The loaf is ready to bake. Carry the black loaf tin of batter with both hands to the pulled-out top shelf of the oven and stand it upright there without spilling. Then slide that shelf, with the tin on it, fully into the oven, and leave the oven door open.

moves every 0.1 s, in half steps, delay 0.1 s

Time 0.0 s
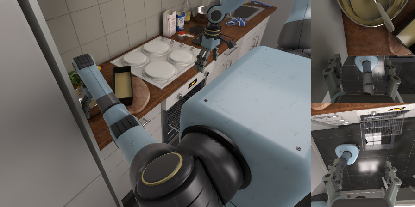C542 R553618442500600500571500571104e614511423 L430647407500600501570500571104e473616345

hold
R500494500 L500494500
R500480500e502482499 L500480500e500480500
R502462499e500464497 L502462499e500464500
R502450499e500454497 L500450497e500454500
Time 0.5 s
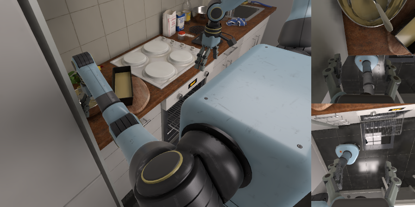C542 R553615442500600500571500571104e614510422 L430644407500600500570500571104e473615345

R500448497e501452494 L500448497e500454500
R499456498e499456498 L500454500e500456500
R500464500e497460502 L500464500e502460499
R500474500e496466508 L500476500e502464496
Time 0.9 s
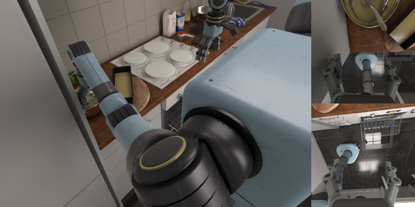C542 R553603442500600500571500571104e614498421 L430633407500600501570500571104e473603345

hold
hold
hold
hold
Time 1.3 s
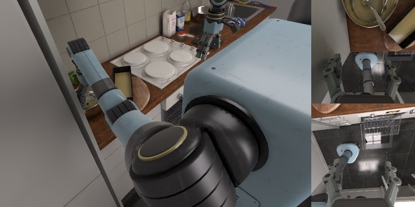C542 R553602442500600500571500571104e613496422 L430632407500600500570500571104e473600345

hold
R500498500500500500460 L503498500
R500500500500500503460 L505504504502500496500
R498504504499502508460 L518518514506502491500
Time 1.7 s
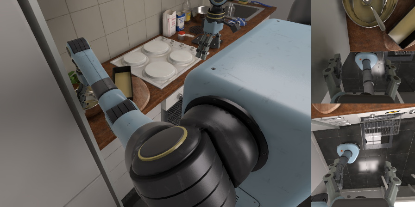C542 R553602442499600500571501571094e614496423 L430632407501600501570498571104e473600345

R496508508498502514460 L535532524510506483500
R494512512495504521464 L561550539516508471500
R489518516495506526500 L583564548520508460500
R481522519497508532500 L601570549525508449500
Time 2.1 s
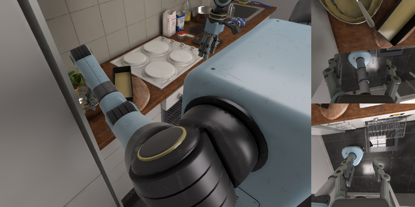C542 R552604444487599498572511569047e624505426 L439641414517598509572481567104e474601344

R476526518495510534500 L613566548528506444500
R471526519497510532500 L616560539530504440500
R470524520497510530500 L613552531533502441500
R467522519499510526500e528694497 L598544522531500445500e506524485
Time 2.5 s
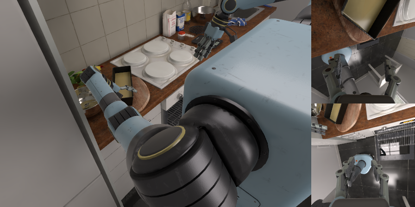C542 R546611449461592496571533562046e644547431 L466656424559576528555437554104e475606341

R465524516498510521500 L585536514532496449500
R461524519499510518500 L572532509533490453500
R457526519497512517500 L562534504535486457500
R454526522498512514500 L548534497536480461500
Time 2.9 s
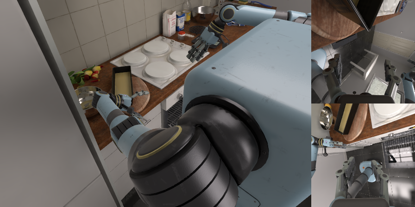C542 R538617453448585497570545555046e642581429 L483663427578542546526411538104e477613336

R449528522498512511500 L533536491534474465500
R445528523498512507500 L515536484529472471500
R442528523496510505500 L499536478525470479500
R439528522497510502500 L488532474519472486500
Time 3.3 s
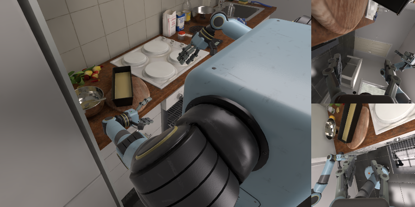C542 R526623458443582499571551548046e623608424 L487671424572514568500402519104e481622328

R437530522497510500500 L482526469516474491500
R434530522496510498500 L474518465512476493500
R434528522495512496500 L471510461508480494500
R431528521494512495500 L469502461505484496500
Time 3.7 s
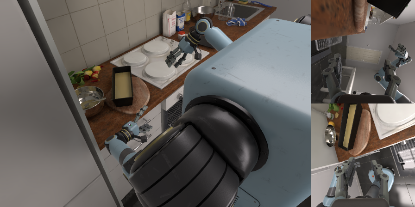C542 R514629462443582499574552542046e605619420 L482675418561504579493401510104e485628320

R429530522494510495500 L469494461504486499500
R429530522495510494500 L470488460503488500500
R431530524495512494500 L470486460503488500500
R429528525495512494500 L471484461502488503500
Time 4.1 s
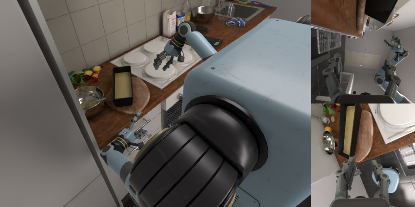C542 R498636466447585499580550534046e581623417 L475674410553502585491401507104e490635308

R429528525495512494500 L470484463502486503500
R431528524497512492500 L470484463504484505500
R432528526498514494500 L468488464504482505500
R432526523501514494500 L469492465506480505500
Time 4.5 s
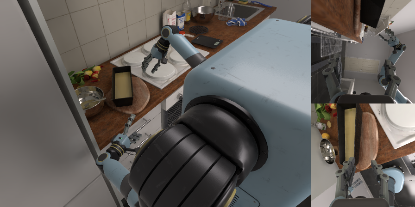C542 R482643470452588499585547525046e562619415 L468671401543502590494400505104e494639297

R435526520501512494500 L468496467506480505500
R445522516501510494500 L469498468505480506500
R457516512502508496500 L473500473505482506500
R472510509503506498500 L483502480504488505500
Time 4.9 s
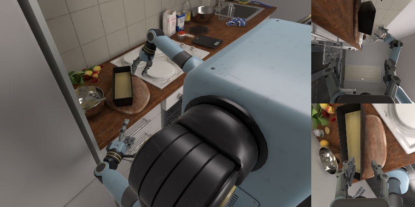C542 R468648473456590502588543518046e548611415 L462670394529501596499400501104e498641287

R485506506502504499500 L492500489501492502500
R495504506 L496500495
L499500498
hold
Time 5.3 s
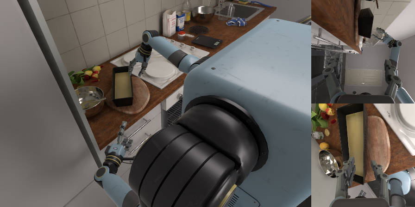C542 R465650474457590503589542517046e544607415 L460671392524500597500400500104e499641284

L500498500501500502500
hold
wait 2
R499504498
R496512498
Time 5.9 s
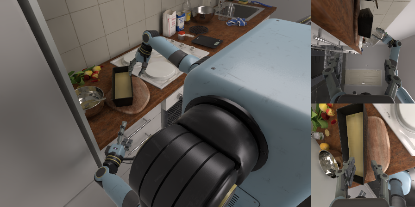C542 R465650474457590503589542517046e544607415 L459670392524500597500400500104e499641284

R492528496
R486542495
R482548496
R480546497
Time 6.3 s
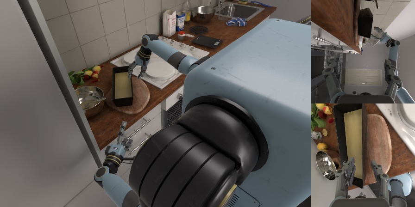C542 R463657473457590503589542517046e543606415 L459670392524500597500400500104e499641284

R482544499
R482540503
R487528502
R491516502
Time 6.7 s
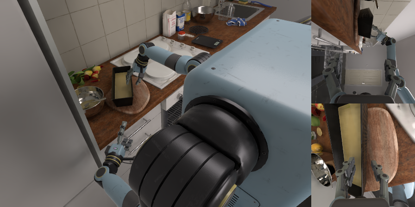C542 R459666473457590503589542517046e540602416 L459670392524500597500400500104e499641284

R496508501
hold
hold
R502498499500502500460
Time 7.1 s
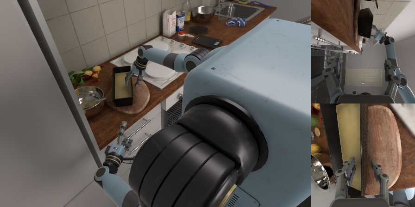C542 R458668473457590503589542517046e538599417 L459670392524500597500400500104e499641284

R500498497500502500460
R500500497500500500460
R500500500500500500465
hold
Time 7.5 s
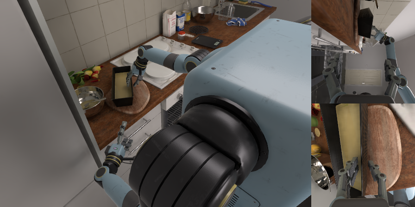C542 R458668473457590504589542516015e538600416 L459670392524500597500400500104e499641284

hold
hold
hold
hold
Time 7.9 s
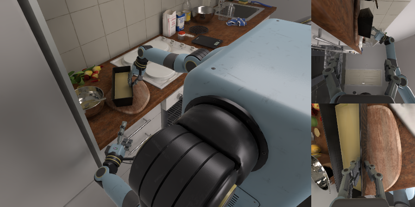C542 R458668473457590504590542516004e538599417 L459670392524500597500400500104e499641284

hold
hold
hold
R500496500
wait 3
R502494499
R502494496498498501500
R504492489
R511492472496498501500
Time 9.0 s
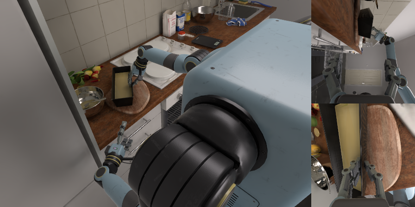C542 R458668473457590504590541516004e539601416 L459671392524500597500400500104e499641284

R517492455493500500500
R522492446493498500500
R526492441494498502500
R525494439492498503500
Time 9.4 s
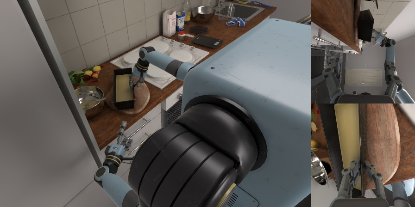C542 R462668464459591501590541516004e544614407 L459671392524500597500400500104e499641284

R525494439491500502500
R525494439491500502500
R525494439492498503500
R523494441494498502500
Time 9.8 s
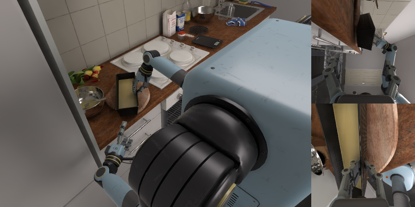C542 R467668453459591498590541514004e549622400 L459671392524500597500400500104e499641284

R522494442493498500500
R519496449491498502500
R519494459
R513494470
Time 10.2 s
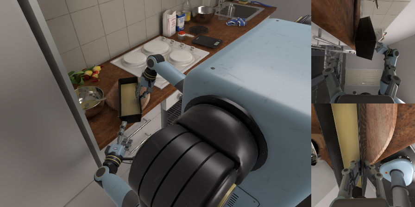C542 R472668440459591494590541513004e553629390 L459671392524500597500400500104e499641284

R505496484
R502496493
hold
hold
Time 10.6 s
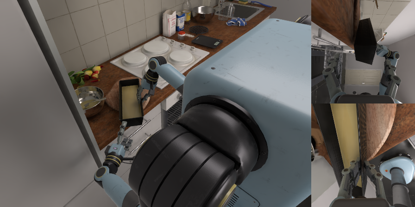C542 R474668437459591493590542513004e554630388 L459671392524500597500400500104e499641284

R502494499496500501500 L504500505
L507502512
R500496497490498500500 L511502529
R500496497484496499500 L516504545
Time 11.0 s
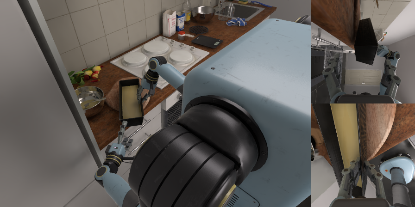C542 R474668437459591493590541513004e554630388 L460671394524500597500400500104e499641285

R502496499482496499500 L516504552
R502496499482496499500 L515502551
R502496499482496499500 L513500545
R500496497482498499500 L511500539
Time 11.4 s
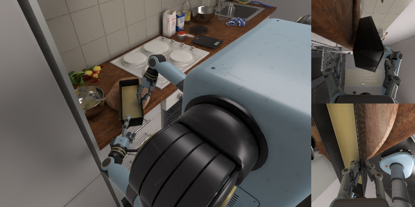C542 R474668437461590482590541510004e553627395 L464672405524500597500400499104e499639296

R500496497483498500500 L507500527
R502496499486498501500 L504498515
hold
hold
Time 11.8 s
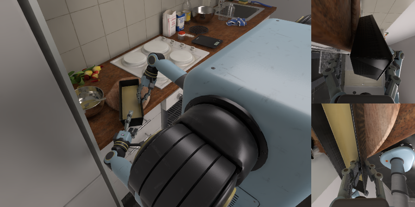C542 R474668437462589473591541508004e552625398 L465672411524500597500400500104e499638300

hold
L502500499500500500466
hold
hold
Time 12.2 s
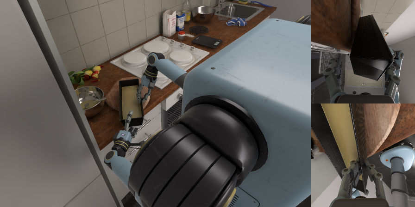C542 R474668437462589473591541508004e552625398 L465671411524500597500400499096e499639300

hold
R499496498494500502500
R498498497
hold
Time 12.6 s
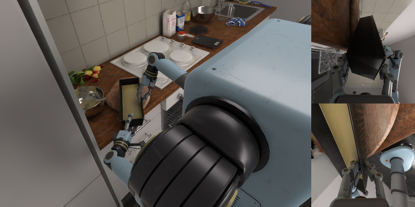C542 R474667437462589474591541508004e552625398 L465671410524499597501400499071e499639299

hold
hold
L502504503
R498496497 L502502503
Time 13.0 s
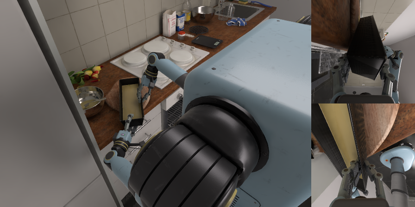C542 R474667437462589473591541508004e552625398 L465671410524500597501400500069e499639299

R499490496 L502496503499502498500
R505484494494502502500 L506490501499504498500
R515478486495508504500 L512484496502508499500
R526472478498512504500 L517480490503514500500
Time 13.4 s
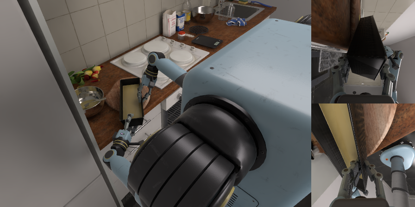C542 R476666437462589473592540504004e554626397 L465670410527501596499400501069e499639299

R539472469498518504500 L525482484501520502500
R547476463496524505500 L530484480501526502500
R553480461496528505500 L533486481501530502500
R553480461496528505500 L537488483501530502500
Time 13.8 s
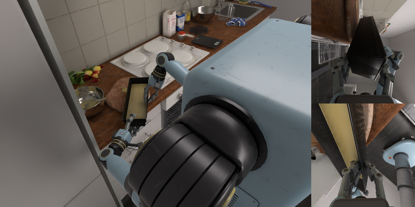C542 R486663431458589481591540488004e564634388 L471666406544501590499400501069e496639298

R553480461499528506500 L536490485503530500500
R552482459499528506500 L536492485503530500500
R550484460498528507500 L538492487501532502500
R549488461496528505500 L539494489501532502500
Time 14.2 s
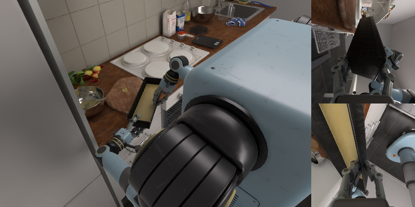C542 R496661424456589490587540471004e573638379 L477665403560500580500400500069e493638300

R548488464496528505500 L541496492500530500500
R547490465499528506500 L540496493503530500500
R542488469499526506500 L538496494503528500500
R534488472499522506500 L535496497503524500500
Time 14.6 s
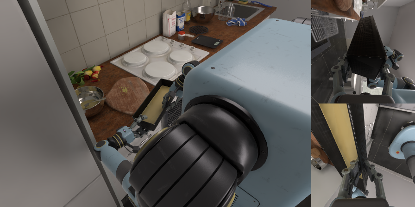C542 R508661418455589499579540453004e584641367 L484665401576500565500400501069e489635306

R523490481499516506500 L527498500503518500500
R510490487500510507500 L518498501503510500500
R500490493 L513498500
L510496500503502500500
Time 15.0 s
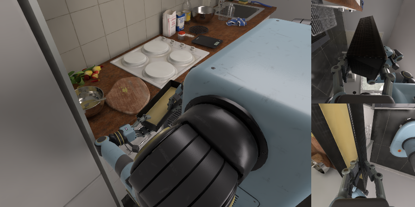C542 R513661414455589504573539444004e589641359 L487664400582500557500400501069e487633311

hold
hold
L510498503
R493494498 L510502503
R493500498e500510493 L508508501e504510505
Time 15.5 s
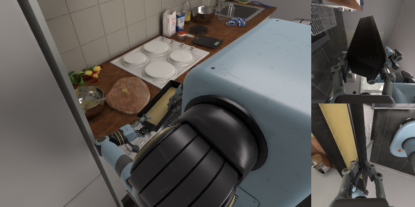C542 R513661414455589504573539444004e589641359 L487664400582500557500400501069e487633311

R495508496e498520494 L508516501e506522501
R495514496e499528496 L511522502e507530502
R494520499e499532496 L510528503e507532502
R493528498e502538496 L510536503e505538504
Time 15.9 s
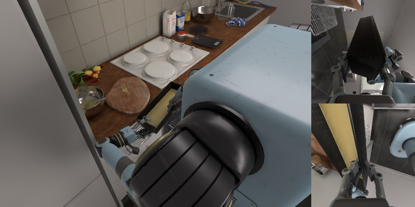C542 R513665414455589504573539444004e589645359 L487668400583500556500400501069e487637311

R493536498e502542493 L508542501e504542505
R495540496e504542492 L508548501e502542506
R496540498e505542494 L511548502e502540506
R496538498e504540495 L510544503e504540505
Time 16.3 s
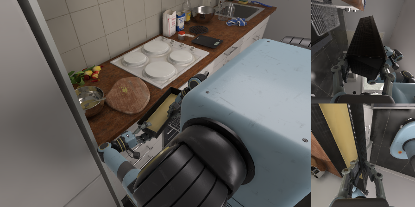C542 R513676414455589504573539444004e589656359 L487679400583500556500400501069e486647311

R493532498e501540494 L510540503e505542504
R493530498e499542496 L508538501e505542504
R493530498e499542496 L508538501e507544502
R496532498e501542494 L510540503e507544502
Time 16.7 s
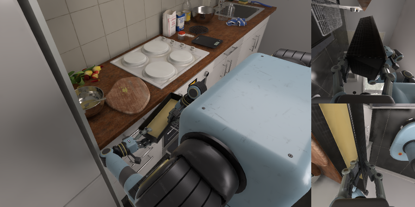C542 R513685414455589504573539444004e589665359 L487689400582500557500400501069e487657311

R496534498e501542494 L511540502e505544504
R493530498e501542494 L510538503e507544502
R493532498e499542496 L510540503e505544504
R493532498499500506500e499542496 L510538503e507544502
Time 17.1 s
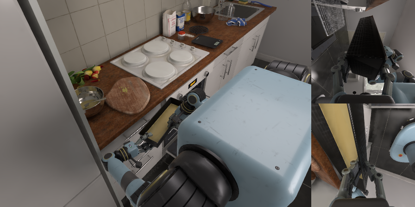C542 R513694414455589504573539444004e589674359 L487698400582500557500400501069e487666311

R495534496e502542496 L511540502e505544504
R496532498e501540494 L511538502e507544502
R494530499e501540494 L510538503e507544502
R493528498e499540496 L510536503e507544502
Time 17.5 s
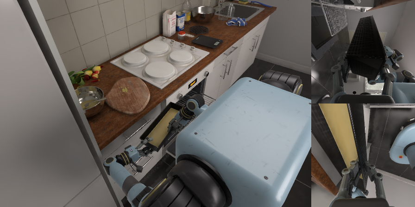C542 R513704414455589504573539444004e590683359 L487707400582500557500400501069e487676311

R493532498e500540493 L510540503e505544504
R493532498e501540494 L510540503e507544502
R494530499e502540496 L510538503e507544502
R494528499e502540496 L510534503e508544501
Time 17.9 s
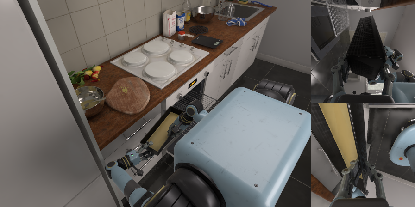C542 R513712414456590504573539444004e589690358 L487715400582500557500400501069e487683311

R495530496e501540494 L511538502e507544502
R495530496e500540493 L511538502e507544502
R493532498e501540494 L508538501e507544502
R494532499e502540496 L510538503e507544502
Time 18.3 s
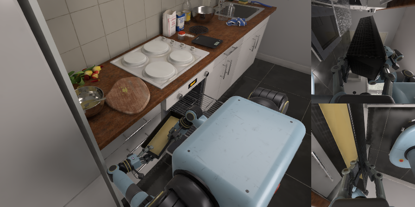C542 R513722414456590504573539444004e589701358 L487725400583500556500400501069e488695311

R494532499e501540494 L510538503e507544502
R494530499e498540494 L510536503502502499500e507544502
R493528498e498540494 L510536503e507546502
R494530499e498542494 L510536503e507546502
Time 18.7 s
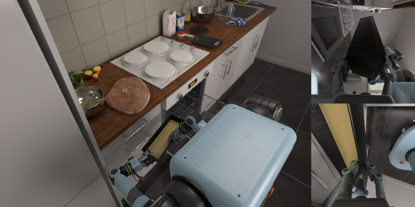C542 R513731414456590503573538444004e589710359 L487734400583500556499400501069e488705311

R494532499e500542493 L510538503503500500500e507546502
R494532499e501540494 L510540503e507544502
R494530499e500538493 L510538503e507544502
R492528499e498538491 L510536503e507544502
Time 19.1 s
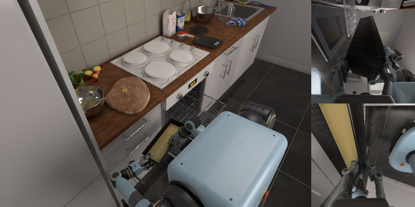C542 R514738414456590503573538444004e589717359 L487742400582500557499400501069e488712311

R493526498e500538493 L510534503e507544502
R494522499e498538494 L510528503e510544503
R494514499e498538497 L508520504e511542502
R493506500e498526494 L508512504e510530503
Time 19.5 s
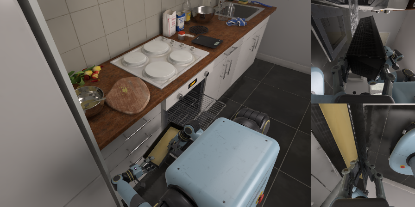C542 R513746414456590503573538444004e589725358 L487750400582500557499400501069e489722310

R492500499e500512493 L508506504e505514504
hold
R494490499 L510498503503502500500
hold
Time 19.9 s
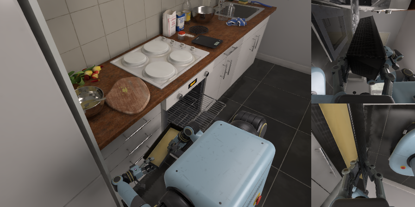C542 R513748414456590503573539444004e588729359 L487752400582500557499400501069e489726310

R493492498
hold
hold
R494492499 L511500504
R497496502 L513504508
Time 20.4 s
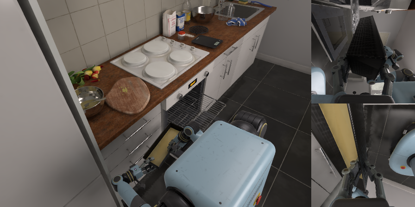C542 R513748414456590503573539444004e588729359 L487752400583500556500400501069e489726310

R500502507502500506500 L515510514504502499500
R502506513 L517516517
R505510516504500505500 L520520520504502499500
R506512518 L522522523506502498500
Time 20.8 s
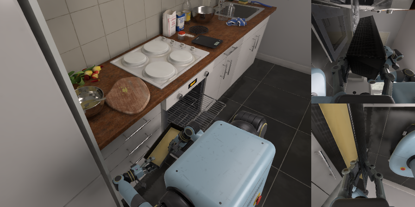C542 R515751416456590504573539444004e592729362 L488754402583500556499400501069e488725313

R508512521504500505500 L525522527
R509512523504500505500 L527520530503500498500
R511510524 L528518531503500498500
R512506526 L527514533
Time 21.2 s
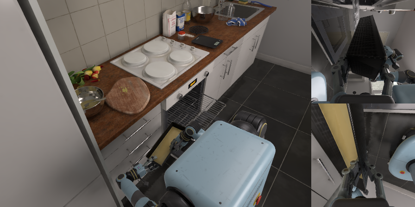C542 R518756422457590505574538445004e601728371 L492760408583497556497400499070e485721321

R514502529 L530510537503502500500
R521502535 L535510541
R528504541500500507500 L544510549500502503500
R529506539499500508500 L543508545498502504500
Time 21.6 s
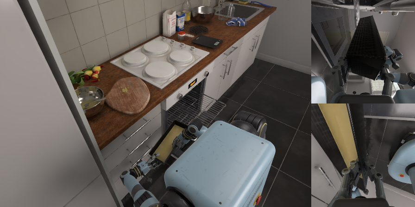C542 R522758428457590506574539444004e608726379 L496763414583496556497400498070e481717328

R515506521499500508500 L530508527498502504500
R501506504500500507500 L516508508498502504500e496488515
R493502498500500507500 L510504503e510504497
R493496498502498506500 L511500502500500503500e510504497
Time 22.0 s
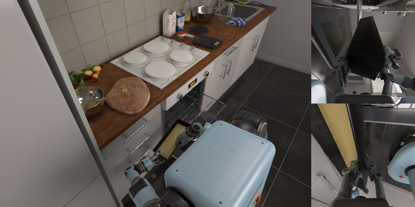C542 R527762434455589503572539443004e618721388 L501765420583500555500400500070e477710336

L510498503e504498502
R493494498 Le502498503
hold
hold
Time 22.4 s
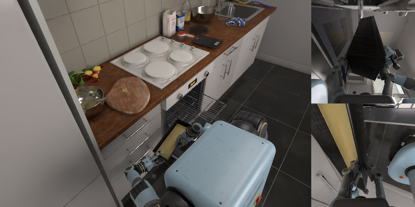C542 R527762434454589504572540443004e618721387 L501766420583501556501400501069e478710336

L510496503499502498528
Le504498505
hold
hold
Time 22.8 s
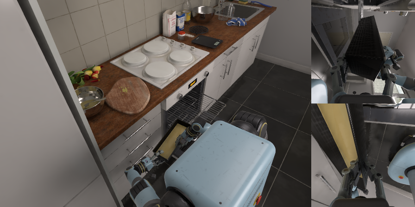C542 R527763434455589504572539443004e617721387 L501766420583501555501400501088e478710336

hold
hold
hold
hold
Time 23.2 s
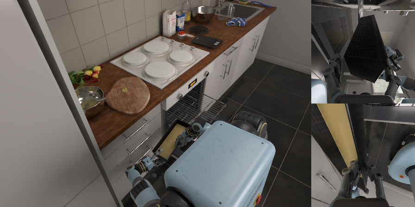C542 R526762434454589503572540443004e618721387 L502766421583501555501400501103e478710336

hold
hold
L500498497
hold
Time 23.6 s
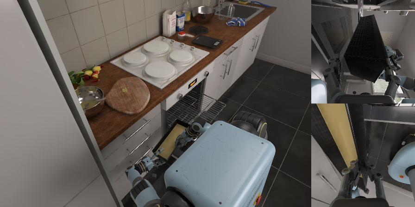C542 R526762434454589503572540443004e618721387 L502766421584501555501400501104e478710336

hold
hold
R501494502 L499498498
R504494505 L495498496
R512492513502502503500 L489498488
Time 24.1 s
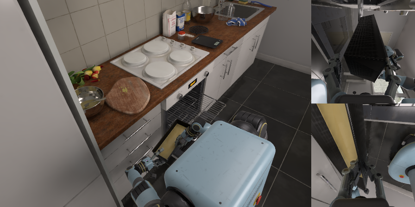C542 R526762434453588503572540443004e618721388 L502766420584501555501400501104e479711335

R521492525 L483498480
R530494537502504503500 L479498471
R539492549500504503500 L475498466
R545492554500506503500 L475500463
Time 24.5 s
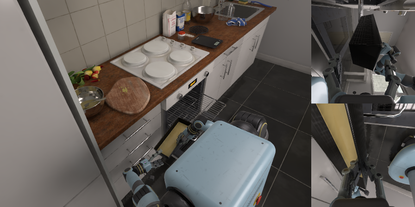C542 R531762441453588503571540442004e626714398 L497765416584501555501400501104e481716328

R547494557500506503500 L480498463
R547496557501506502500 L482498459
R547498557501506502500 L484498455
R547500557501506502500 L488498454
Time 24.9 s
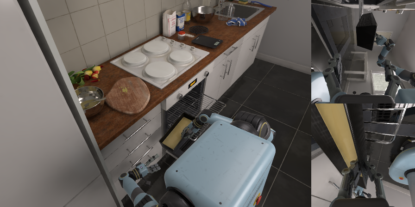C542 R541761453451587503568540439004e635701410 L493765407583501555501400501104e484721320

R547500557500506500500 L490500453
R548502559 L493500453
R550502557505504496500 L495498456
R552502556506506495500 L501498467
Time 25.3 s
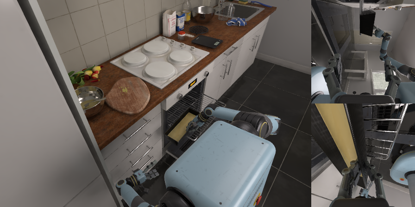C542 R549761464450586503566540436004e639692416 L491766398583501555501400501104e487724313

R552502556508506494500 L502498479
R550502557508504494500
R550502557508504494500
R553502558
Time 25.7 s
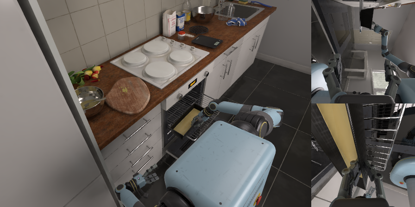C542 R559761476452587506565541436004e641684421 L491765393583501555501400501104e489726308

R553502558505504496500
R546502553
R539502546
R528502531
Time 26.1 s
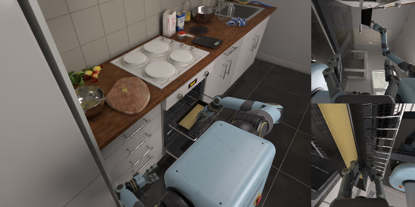C542 R571761489453588508565541436004e640681424 L491765393583501555501400501104e488726308

R519502519
hold
hold
R500502500
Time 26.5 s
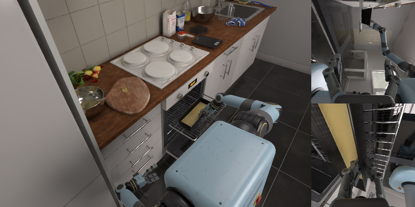C542 R574761492453588509565541435004e640681425 L491765393583501555501400501104e488726308

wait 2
R500498500
R500500500506502498528
R500498500
hold
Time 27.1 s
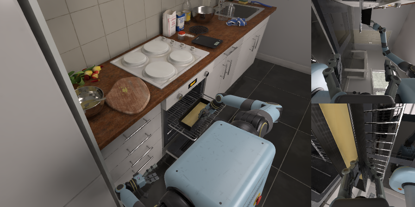C542 R574761492454588511565542436013e641680425 L491765393583501555501400501104e488726308

hold
R500500500500500500500
hold
hold
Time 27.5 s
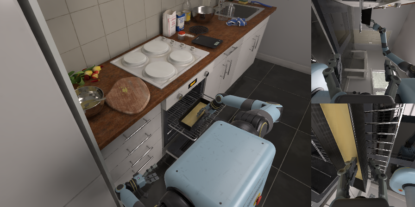C542 R574761492454588511564542436034e641680425 L491765393583501555501400501104e488726308

hold
R499496498500500497500
R500492497500500493500
R502484496495500484500
R504478492494500475500
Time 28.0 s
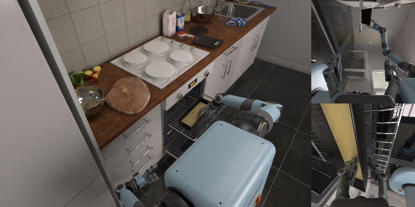C542 R574760492458590511566539436034e640679425 L491765393583501555501400501104e488726308

R506472491493500468500
R504468489491500464500
R504468489491500464500
R509470488491500464466
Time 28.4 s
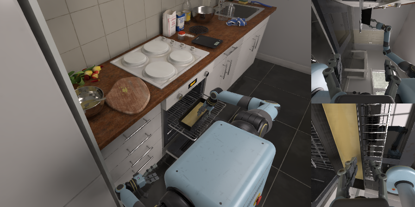C542 R575754490477597506572521434034e637681427 L491765393583501555501400501104e488726308

R521478475491500467500
R529492459491500474500
R538512444491500484500
R542532436493500490500
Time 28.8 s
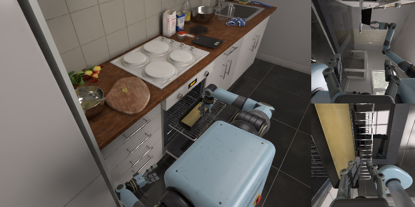C542 R579750485500600500575500433012e634685428 L491765393583501555501400501104e488726308

R540548436
R534558442
R525564457
R516564471
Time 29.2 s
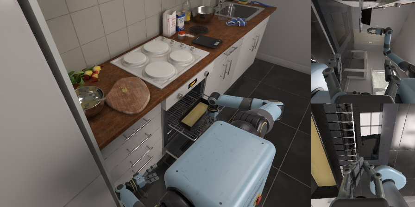C542 R588761471504600497575495434000e643678423 L491765393583501555501400501104e488726308

R508562487
R500556497
R497538500
R498516501
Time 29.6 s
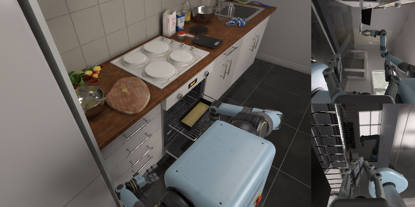C542 R589773469504600497575495434000e640689418 L491765393583501555501400501104e488726308

hold
R500500500
hold
hold
R498504501
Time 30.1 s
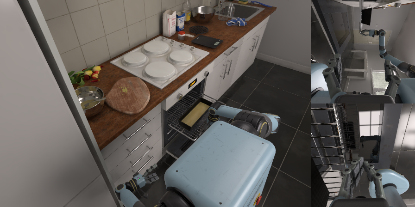C542 R589775469504600497575495434000e639692416 L491765393583501555501400501104e488726308

R497506502
R489504508
R482500516501500502500
R477500522502500503500
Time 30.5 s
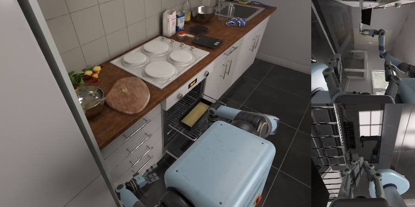C542 R587777470504600497575495434000e636696416 L491765393583501555501400501104e488726308

R472500526505500506500
R464500532509500508500
R457502539511500512500
R451502544515500516500
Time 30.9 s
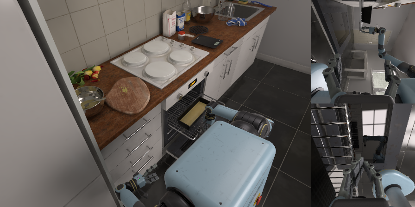C542 R582777475500600500575500434000e632699416 L491765393583501555501400501104e488726308

R447504549520500520500
R445504550520500520500
R445502550520500520500
R443502550521500522500
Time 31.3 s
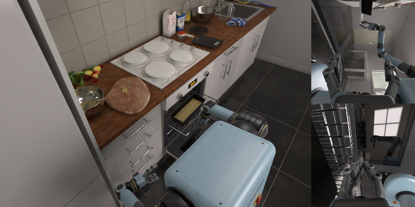C542 R569778486485598513573520435000e624705417 L491765393583501555501400501104e488726308

R444502552519500523500
R444502552518500521500
R444502552519500519500
R444500552517500517500
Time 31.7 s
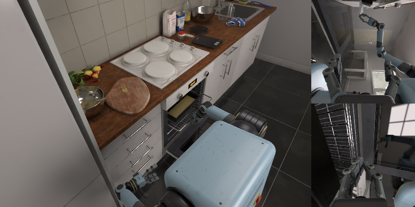C542 R558779496471592525569538439000e618708417 L491765393583501555501400501104e488726308

R445500550515500516500
R445500550512500513500
R446500548511502512500
R451498544509502508500
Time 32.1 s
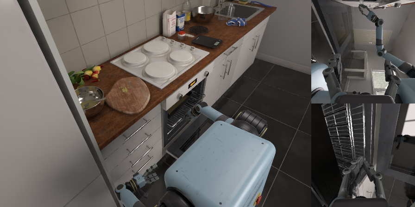C542 R546780507460585534564552444000e606711420 L491765393583501555501400501104e489726308

R459498538508500507500
R467498532
R473498525
R480498520
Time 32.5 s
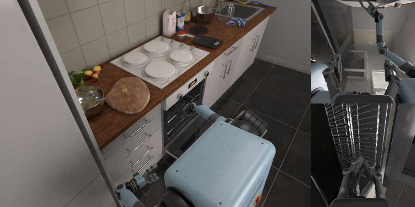C542 R536780516456581538561558446000e592710425 L491765393583501555501400501104e489726308

R485498516
R486498515
R486498515
R485498516
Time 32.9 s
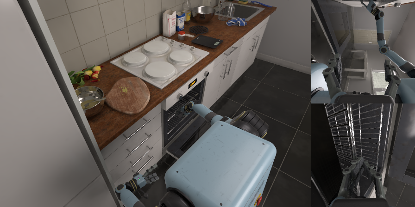C542 R534780517456582538561558446000e590710426 L491765393583501555501400501104e489726308

hold
R484498515
hold
R482498516
R480498520
R477498522 L500502500
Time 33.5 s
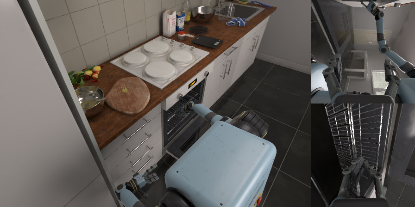C542 R534780517457582538561557446000e589709427 L491765393583501555501400501104e488726308

R473498525 L500502500500500500500
R472498526
hold
R498504501500500500510
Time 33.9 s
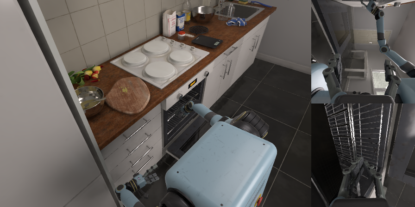C542 R534780517457582537562557446000e589709427 L491765393583501555501400500104e489726308

R498504501500500500505
R495504504
hold
hold
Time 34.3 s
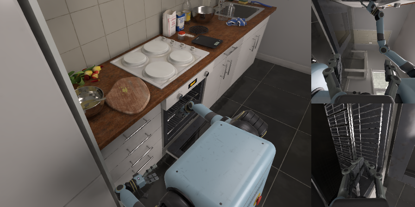C542 R534780517457582537562557446001e590710427 L491765393583501555501400501104e488726308

R500502500
R506502495
R520502480
R537498465496500498540
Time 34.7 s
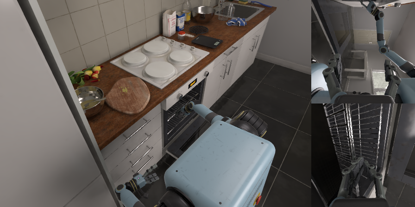C542 R536780515457582538562557446000e593711425 L491766393583501555501400501104e489726308

R555490450495500496540
R565480440492500493540
R573472431490498490540
R575466430488498487540
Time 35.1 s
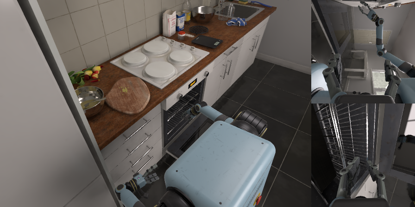C542 R548777505460585535563553443026e607711420 L491765393584501555501400501104e489726308

R575466430486498485540
R570466433486500488540
R552474446488500491540
R534484465492498493529
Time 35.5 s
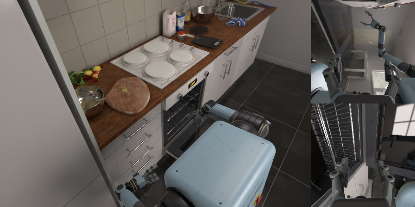C542 R564769491469591527568541439090e632697417 L491765393583501555501400501104e488726308

R515494484
R505498494
hold
hold
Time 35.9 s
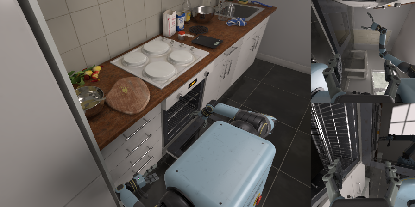C542 R566769489470592525569539439104e635695418 L491765393583501555501400501104e489726308

R500498500
hold
hold
hold
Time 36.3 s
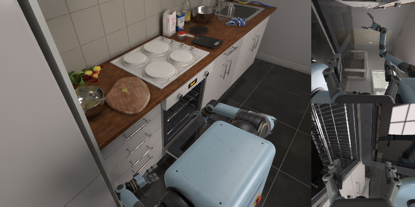C542 R566769489470592525569539439104e635695418 L491765393583501555501400501104e489726308

hold
hold
hold
hold
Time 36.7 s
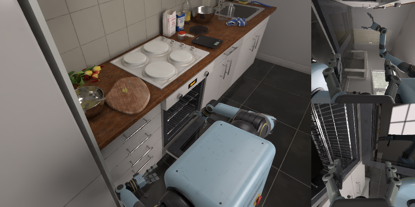C542 R566769489470592525569539439104e635695418 L491765393583501555501400501104e489726308

done
